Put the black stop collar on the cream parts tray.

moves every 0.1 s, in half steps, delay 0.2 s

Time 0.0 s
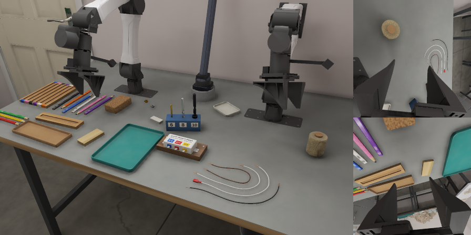C531 R416614489483588456581488443075 L578605439497589454424468443075

hold
L494500503502502502500
L483500506504506504500
L464500515507510513500
L445500525512514521500
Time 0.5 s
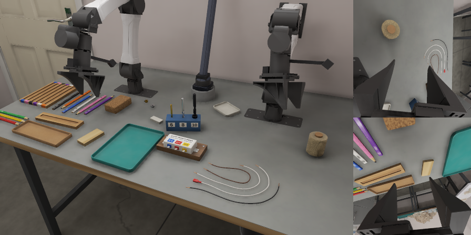C531 R416614489483588456581488443075 L577605440496589454424467444075

L422502534525516531500
L403508541538516540488
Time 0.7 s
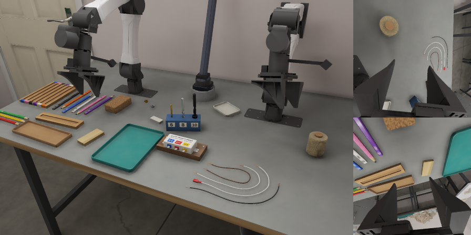C531 R416614489483588456581488443075 L575604440492589456424466445075

L389516547554510548500
L384526553567502549484
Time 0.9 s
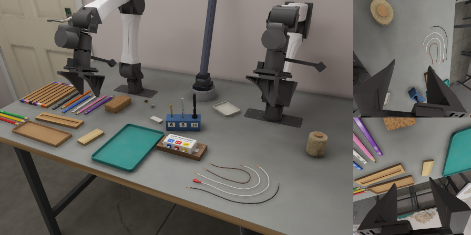C531 R416614489483588456581488443075 L565605444478591465425461447075

L382534556578492544500
L382542552585486535490
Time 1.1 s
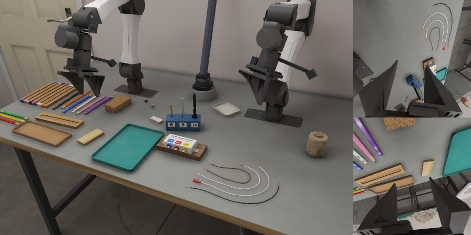C531 R416614489483588456581488443075 L557606447466591477428459444063

L388546551582484524500
L394544552575486516500
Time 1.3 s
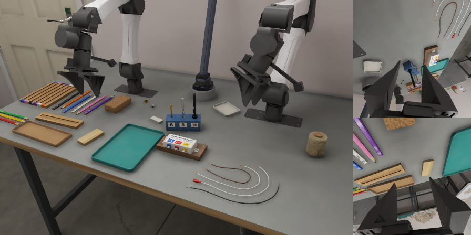C531 R416614489483588456581488443075 L543610453449586504437466430043

L413542550558492508500
L429542545540498502500
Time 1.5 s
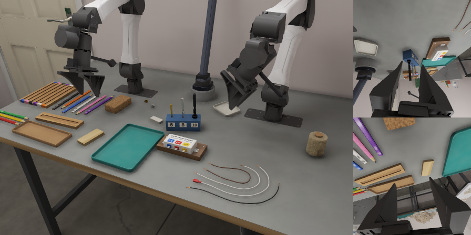C531 R416614489483588456581488443075 L533614458442578524443481420042

L450536537522504500500
L465528527510508499500
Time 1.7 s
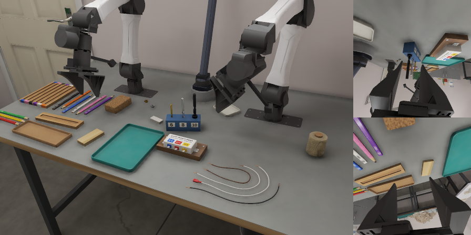C531 R416614489483588456581488443075 L526617461440573533445492417042

L480518516
L491508507502504500500
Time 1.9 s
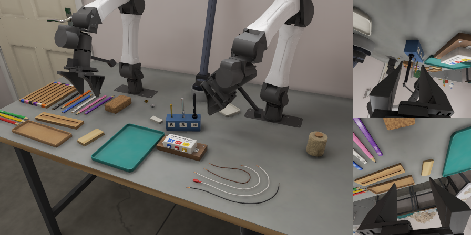C531 R416614489483588456581488443075 L520621466440569540443499418042

hold
hold
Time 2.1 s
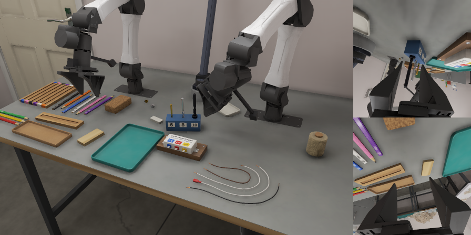C531 R416614489483588456581488443075 L518623467441569542442500419042

L498502502
L493502505
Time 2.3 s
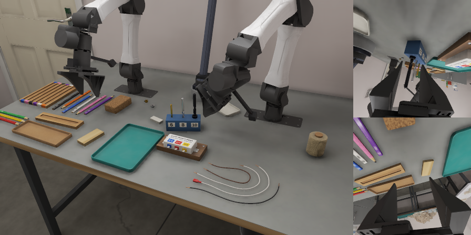C531 R416614489483588456581488443075 L518623467441569543441500419042

L485504507498500502500
L477508514494500503500
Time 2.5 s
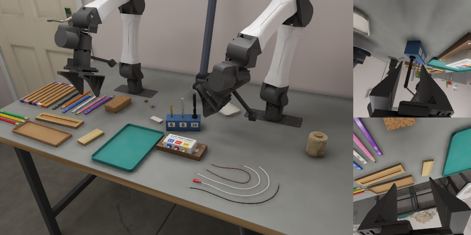C531 R416614489483588456581488443075 L518623467441569543441500419042

L468512517491498505495
L464516520491496505500
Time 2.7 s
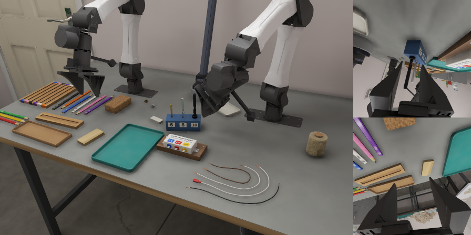C531 R416614489483588456581488443075 L516623468441569542441499419042

L464518520491496505497
L468520521494500503500
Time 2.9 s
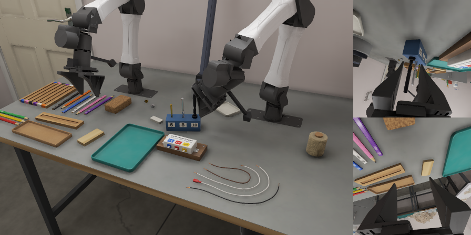C531 R416614489483588456581488443075 L512625470439569539442495419037

L472518517498504502500
L477514514500506500500
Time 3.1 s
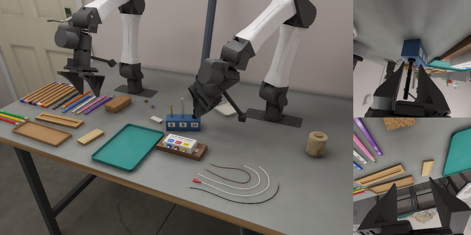C531 R416614489483588456581488443075 L509627472438569537443492418035

L483512512500506500500
hold
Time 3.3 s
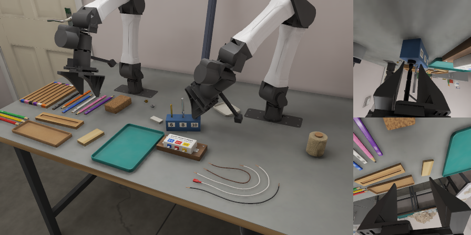C531 R416614489483588456581488443075 L507628473439569538441492420035

hold
hold
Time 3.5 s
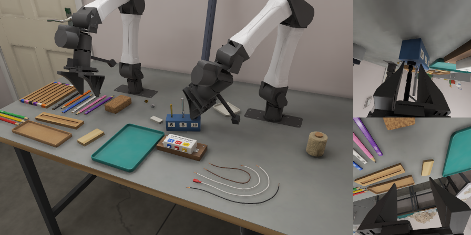C531 R416614489483588456581488443075 L506629474439569539440492421035

L500504500500500498466
hold
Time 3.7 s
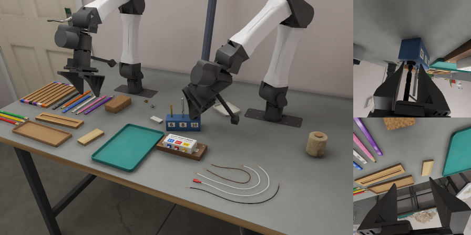C531 R416614489483588456581488443075 L506629474439569539440492421035

L500502498
hold
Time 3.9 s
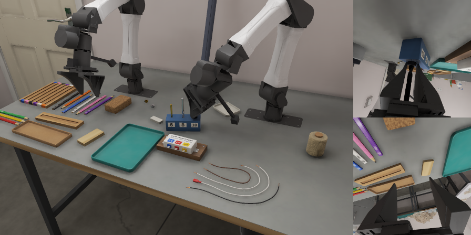C531 R416614489483588456581488443075 L506629475440569540439493421018

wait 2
L498494496498498500507
L498484496
L498466496
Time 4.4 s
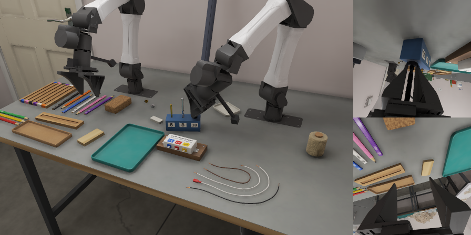C531 R416614489483588456581488443075 L506629475440569540439493421018

L498452496
L498442496
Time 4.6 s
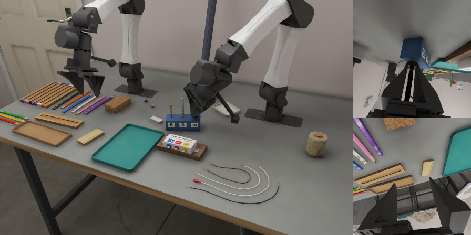C531 R416614489483588456581488443075 L506627475440569540440493421018

L500438498
L498436498
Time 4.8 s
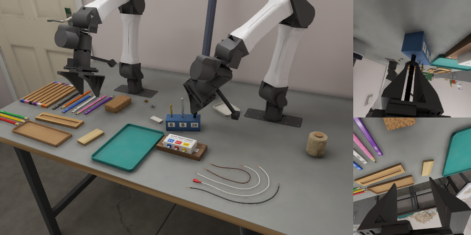C531 R416614489483588456581488443075 L506622475440569540440493421018

L498436496
L498438496
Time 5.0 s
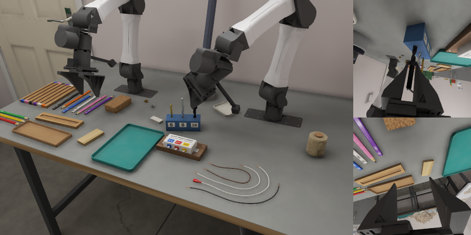C531 R416614489483588456581488443075 L506616475440569540440493421018

L500440498
L502446502
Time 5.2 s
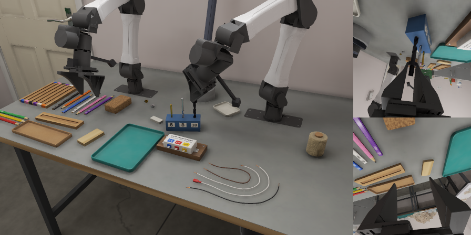C531 R416614489483588456581488443075 L506611474440569540440493420018

L506458505498502502500
L515470516498506500500
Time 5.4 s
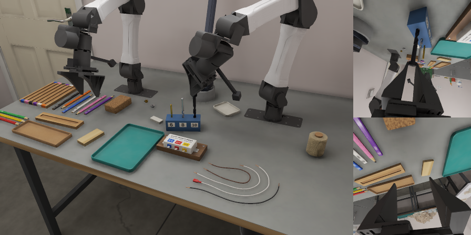C531 R416614489483588456581488443075 L506605475440569539440493421018

L525482529498514500500
L536498544498524498500
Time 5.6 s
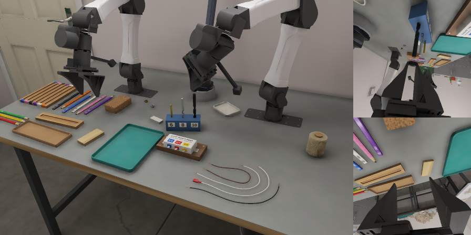C531 R416614489483588456581488443075 L506602475439569539440492421018

L543514555498534498500
L549528557498542498500
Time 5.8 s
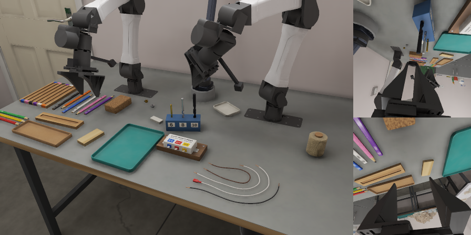C531 R416614489483588456581488443075 L509600478442570542435492424018

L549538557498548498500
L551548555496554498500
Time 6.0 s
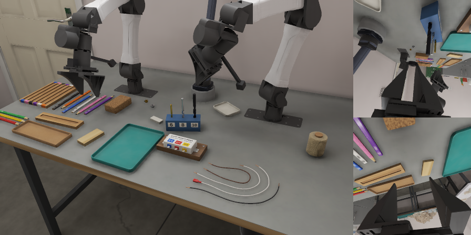C531 R416614489483588456581488443075 L512601482446570547429492430018

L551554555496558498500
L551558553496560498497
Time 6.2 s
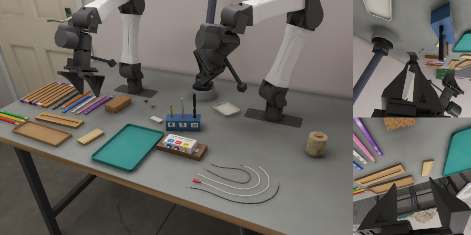C531 R416614489483588456581488443075 L517605488454571554419492442018

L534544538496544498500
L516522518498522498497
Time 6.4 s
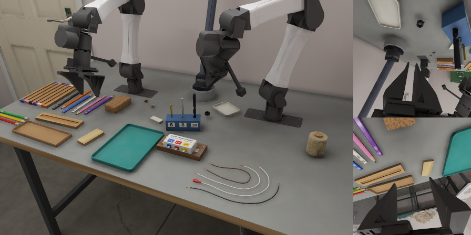C531 R416614489483588456581488443075 L521610493465572560410492457015

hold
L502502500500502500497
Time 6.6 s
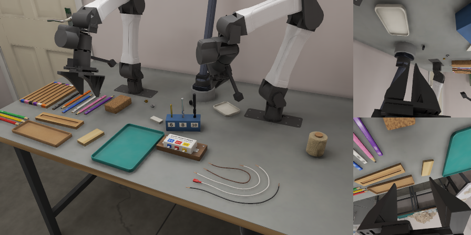C531 R416614489483588456581488443075 L525614497476573564404492473012

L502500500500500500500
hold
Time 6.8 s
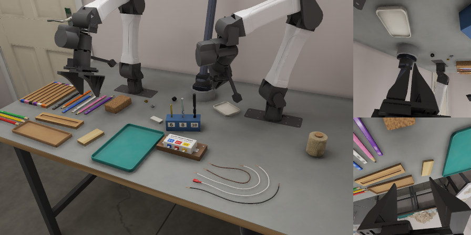C531 R416614489483588456581488443075 L526615498478573565403493476000

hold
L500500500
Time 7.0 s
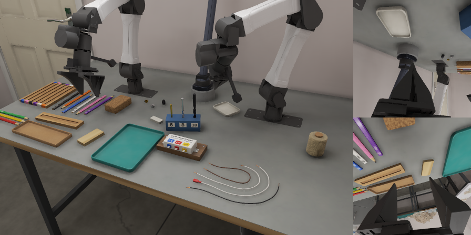C531 R416614489483588456581488443075 L526615498478573565403493476000

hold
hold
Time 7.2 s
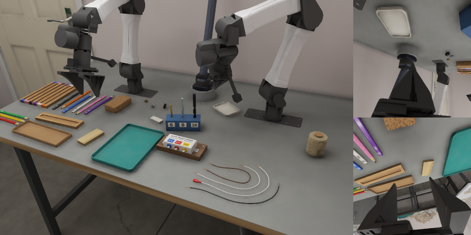C531 R416614489483588456581488443075 L526615498478573565403493476000

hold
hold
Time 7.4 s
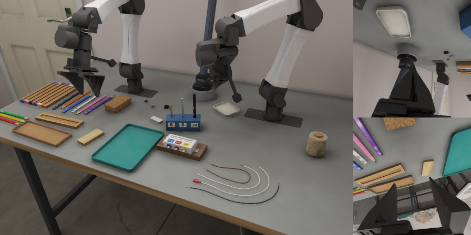C531 R416614489483588456581488443075 L526615498478573565403493476000

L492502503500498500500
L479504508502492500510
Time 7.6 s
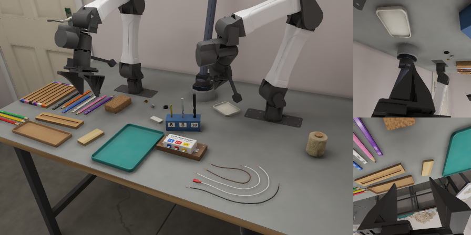C531 R416614489483588456581488443075 L526615498478573565403493476000

L463510512502482502500
L450516517504472502517
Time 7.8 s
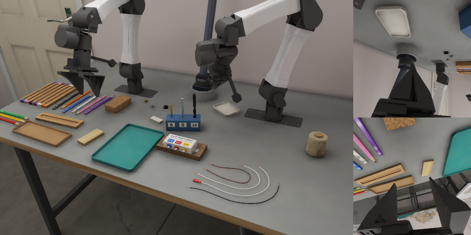C531 R416614489483588456581488443075 L524615498477573565404493474004

L440522520506460503500
L434524521506452503513
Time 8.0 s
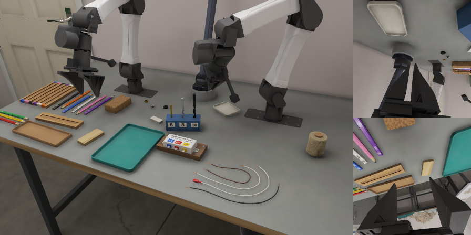C531 R416614489483588456581488443075 L521616499473573563405492469020

L428528521508444505500
L422532520508442505509
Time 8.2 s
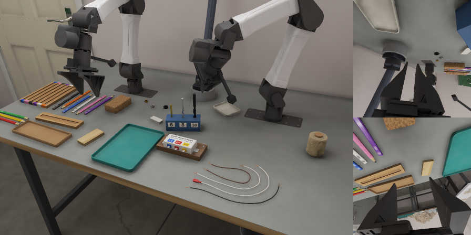C531 R416614489483588456581488443075 L515619501464571560411492456031

L416536520508450505500
L414540517506462505500
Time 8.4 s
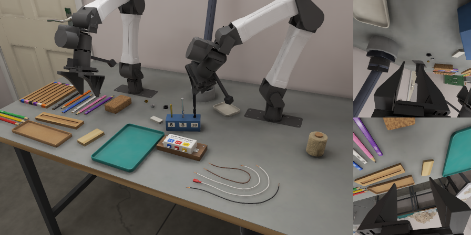C531 R416614489483588456581488443075 L508622503453570554420492440042

L422542514504478502500
L435538510
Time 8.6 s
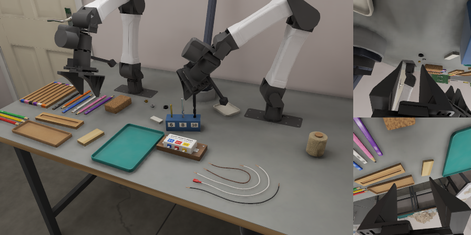C531 R416614489483588456581488443075 L500625504444568547431492428043

L453530505
L468522501500498500500
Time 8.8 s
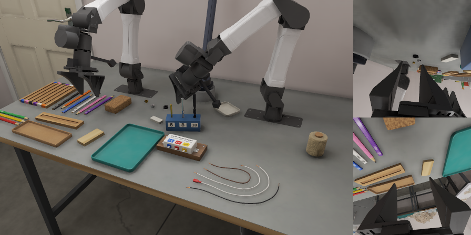C531 R416614489483588456581488443075 L493629506440567544435492424043

L484512498
hold
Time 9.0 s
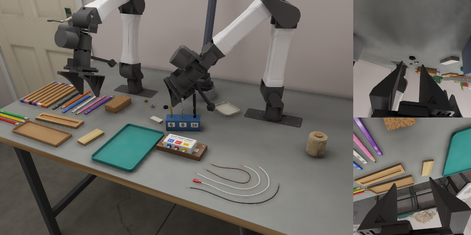C531 R416614489483588456581488443075 L488632506440567544436493424043

hold
L498500500
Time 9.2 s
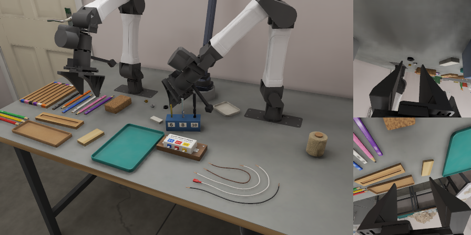C531 R416614489483588456581488443075 L488633506440567544436493424043

L496500502
L491500505
L489502509
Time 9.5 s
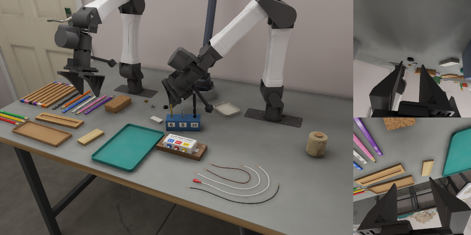C531 R416614489483588456581488443075 L488633506440567544436493424043

L482506516502498502500
L474510523504496502496
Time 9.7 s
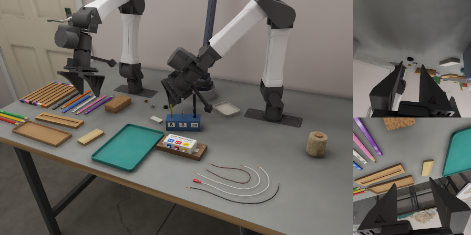C531 R416614489483588456581488443075 L487633507440567544436493424043

L471514527
L471514525502496500500
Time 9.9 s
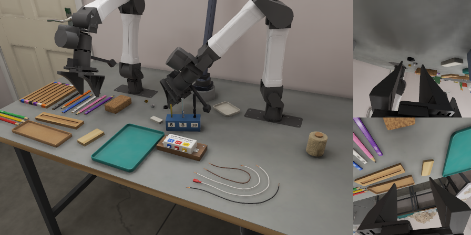C531 R416614489483588456581488443075 L485634509439567544437493423039

L474514523502498500500
L478514520
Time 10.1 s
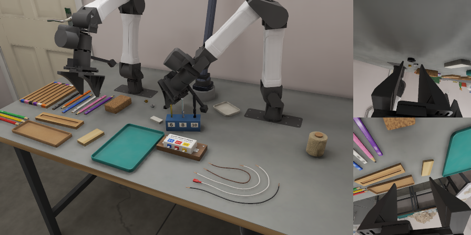C531 R416614489483588456581488443075 L483635511439566544437493422039

L482512516500502500500
L485510513
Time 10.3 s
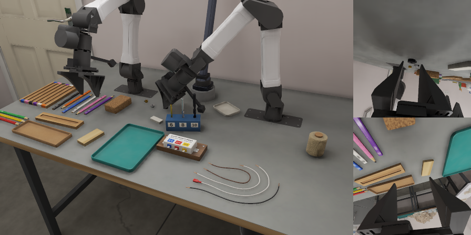C531 R416614489483588456581488443075 L480636513439566544438494422039

L489506507
hold
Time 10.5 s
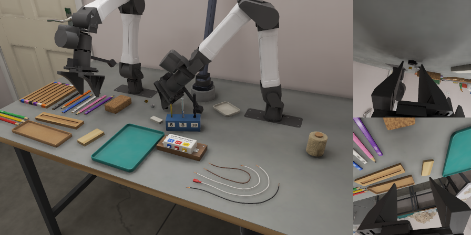C531 R416614489483588456581488443075 L479638514439566544437494422039

hold
L498500500500500500462
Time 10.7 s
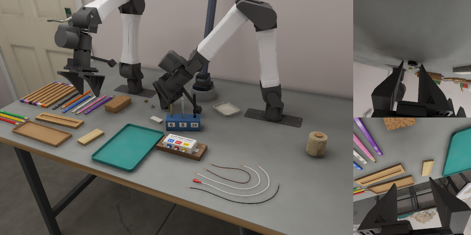C531 R416614489483588456581488443075 L478638515439566544437494423039

hold
hold
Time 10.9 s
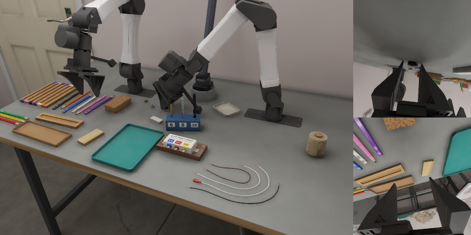C531 R416614489483588456581488443075 L478638515439566544437494423036

hold
hold
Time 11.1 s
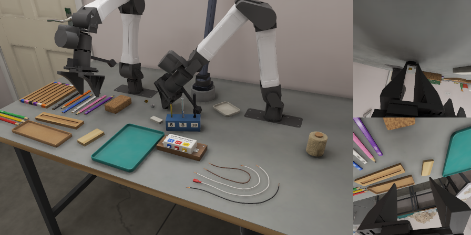C531 R416614489483588456581488443075 L478638515439566544437494423021

hold
L500492500500500500507
L502484500
L504474500
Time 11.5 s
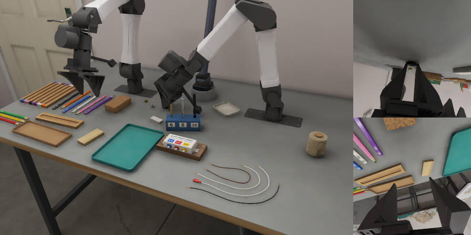C531 R416614489483588456581488443075 L478638515439566544437494423021

L508468499
L524468498500504502500
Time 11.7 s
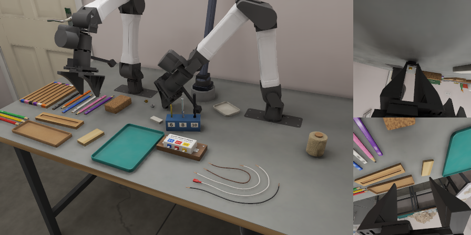C531 R416614489483588456581488443075 L478637515439566544437494423021

L543472496500510500500
L561478494498520498500
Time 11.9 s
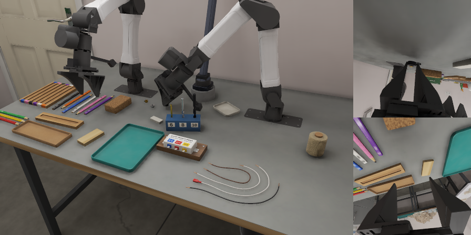C531 R416614489483588456581488443075 L479634515439566544437494423021

L575482491496532498500
L581486490494544497500
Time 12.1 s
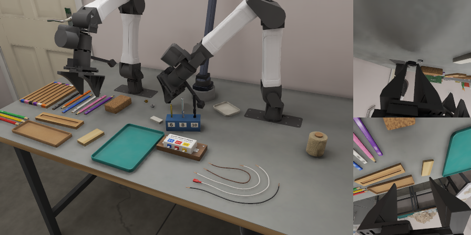C531 R416614489483588456581488443075 L484631514441566547434494425021

L583490490492552497500
L587492491492556497500
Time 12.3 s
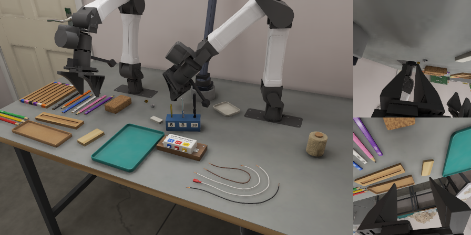C531 R416614489483588456581488443075 L491629513447567552426493433021

L591496491492560497500
L593496491492562495500
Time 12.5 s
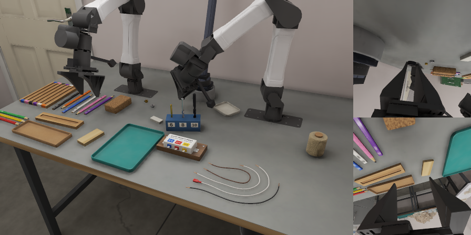C531 R416614489483588456581488443075 L499628512457569558415492447021

L594496489492562495500
L590498489492558497500
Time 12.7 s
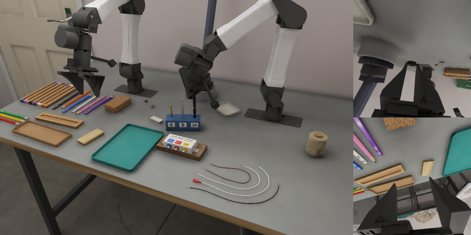C531 R416614489483588456581488443075 L507628512470571564407492465021

L586504487494554497500
L580510488494548499500
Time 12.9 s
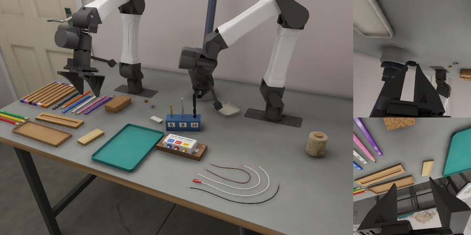C531 R416614489483588456581488443075 L516628511485573567401493485021

L574518487496540500500
L559530490496528500500
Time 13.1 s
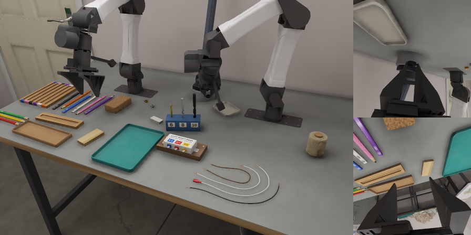C531 R416614489483588456581488443075 L522628510494574567400494498021

L539538494498518500500
L520538496
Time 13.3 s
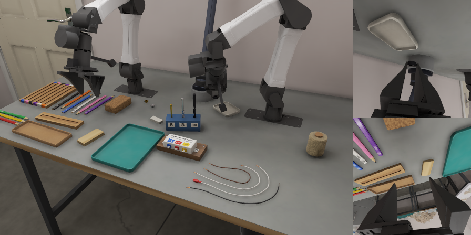C531 R416614489483588456581488443075 L531630508505575566401495514021

L508532497
L502526498
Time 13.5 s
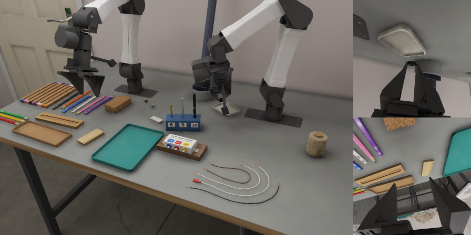C531 R416614489483588456581488443075 L534633508508575565402495518021

L500522500
hold
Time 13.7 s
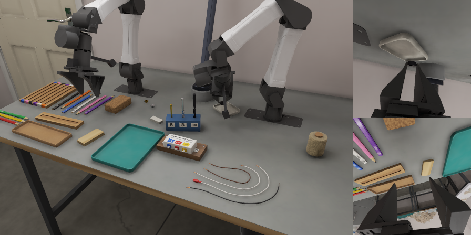C531 R416614489483588456581488443075 L535637508509575565402495520021

L500506498
hold
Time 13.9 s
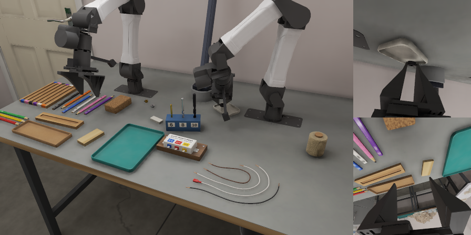C531 R416614489483588456581488443075 L535638508509575565402494520021

hold
L500508498
L502514498498500500510
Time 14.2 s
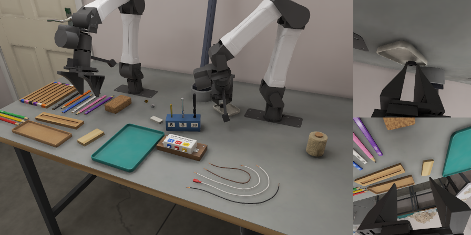C531 R416614489483588456581488443075 L535639508509575565402494520021

L502512500
hold
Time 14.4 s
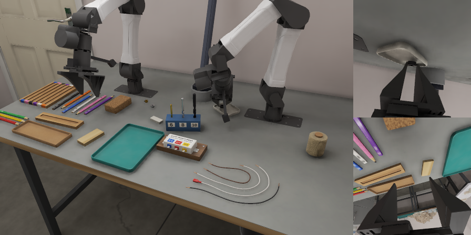C531 R416614489483588456581488443075 L535640508509576565402495520023

hold
L500500498
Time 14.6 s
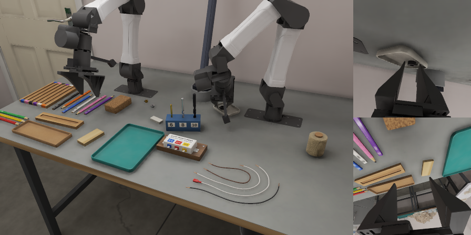C531 R416614489483588456581488443075 L535640508509576565402494520031

L500492496
L499480494500498500500
L495464487500494500500
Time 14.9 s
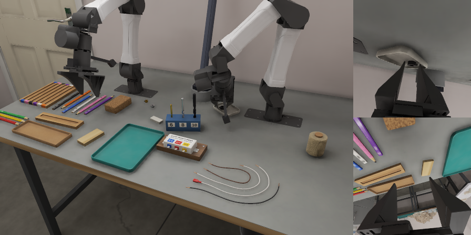C531 R416614489483588456581488443075 L535640508509576565402495519031

L494448479500488500522
L493434469500482500500
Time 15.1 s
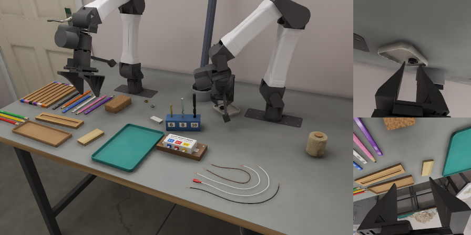C531 R416614489483588456581488443075 L535638507508576565402494519031

L492426461500476500533
L492430457500474500500
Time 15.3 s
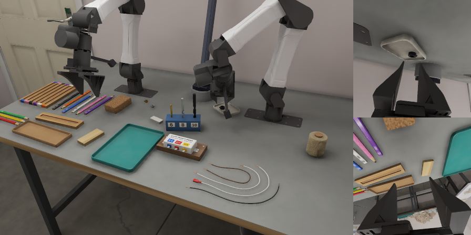C531 R416614489483588456581488443075 L534633505505576565401494514047

L494442459500476500507
L495458467500482500500
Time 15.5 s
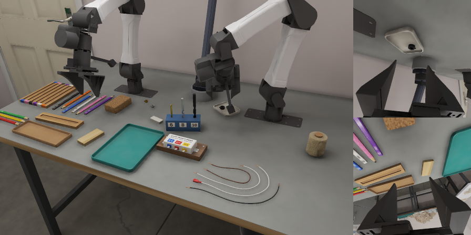C531 R416614489483588456581488443075 L533624500498576565400494504069

L496470478500488500500
L497482488
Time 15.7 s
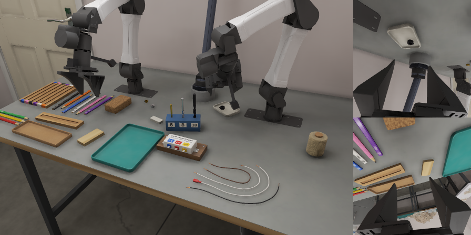C531 R416614489483588456581488443075 L533620497494576565400494498075

hold
hold
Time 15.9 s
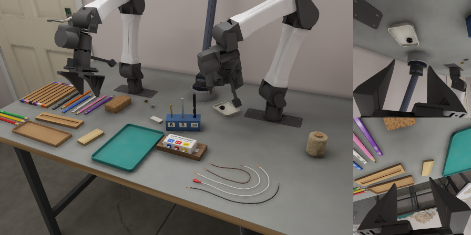C531 R416614489483588456581488443075 L532618495493576565400495495075

L500500500
hold
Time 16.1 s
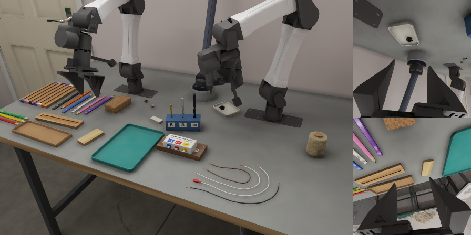C531 R416614489483588456581488443075 L532618495493576565400495495075

hold
hold
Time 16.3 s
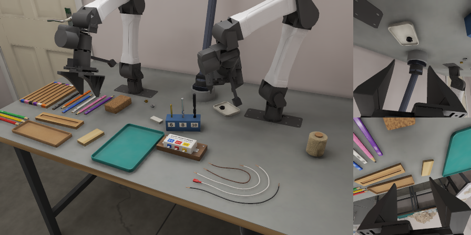C531 R416614489483588456581488443075 L532618495493576565400495495075

hold
hold
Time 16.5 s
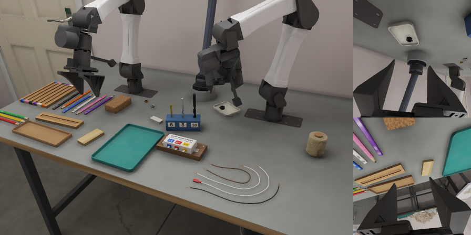C531 R416614489483588456581488443075 L532618495493576565400495495075

hold
hold
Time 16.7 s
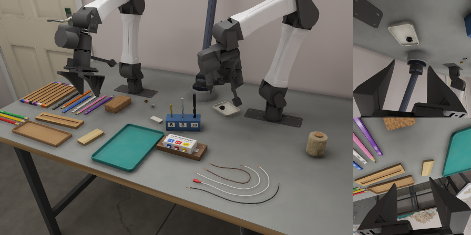C531 R416614489483588456581488443075 L532618495493576565400495495075

done
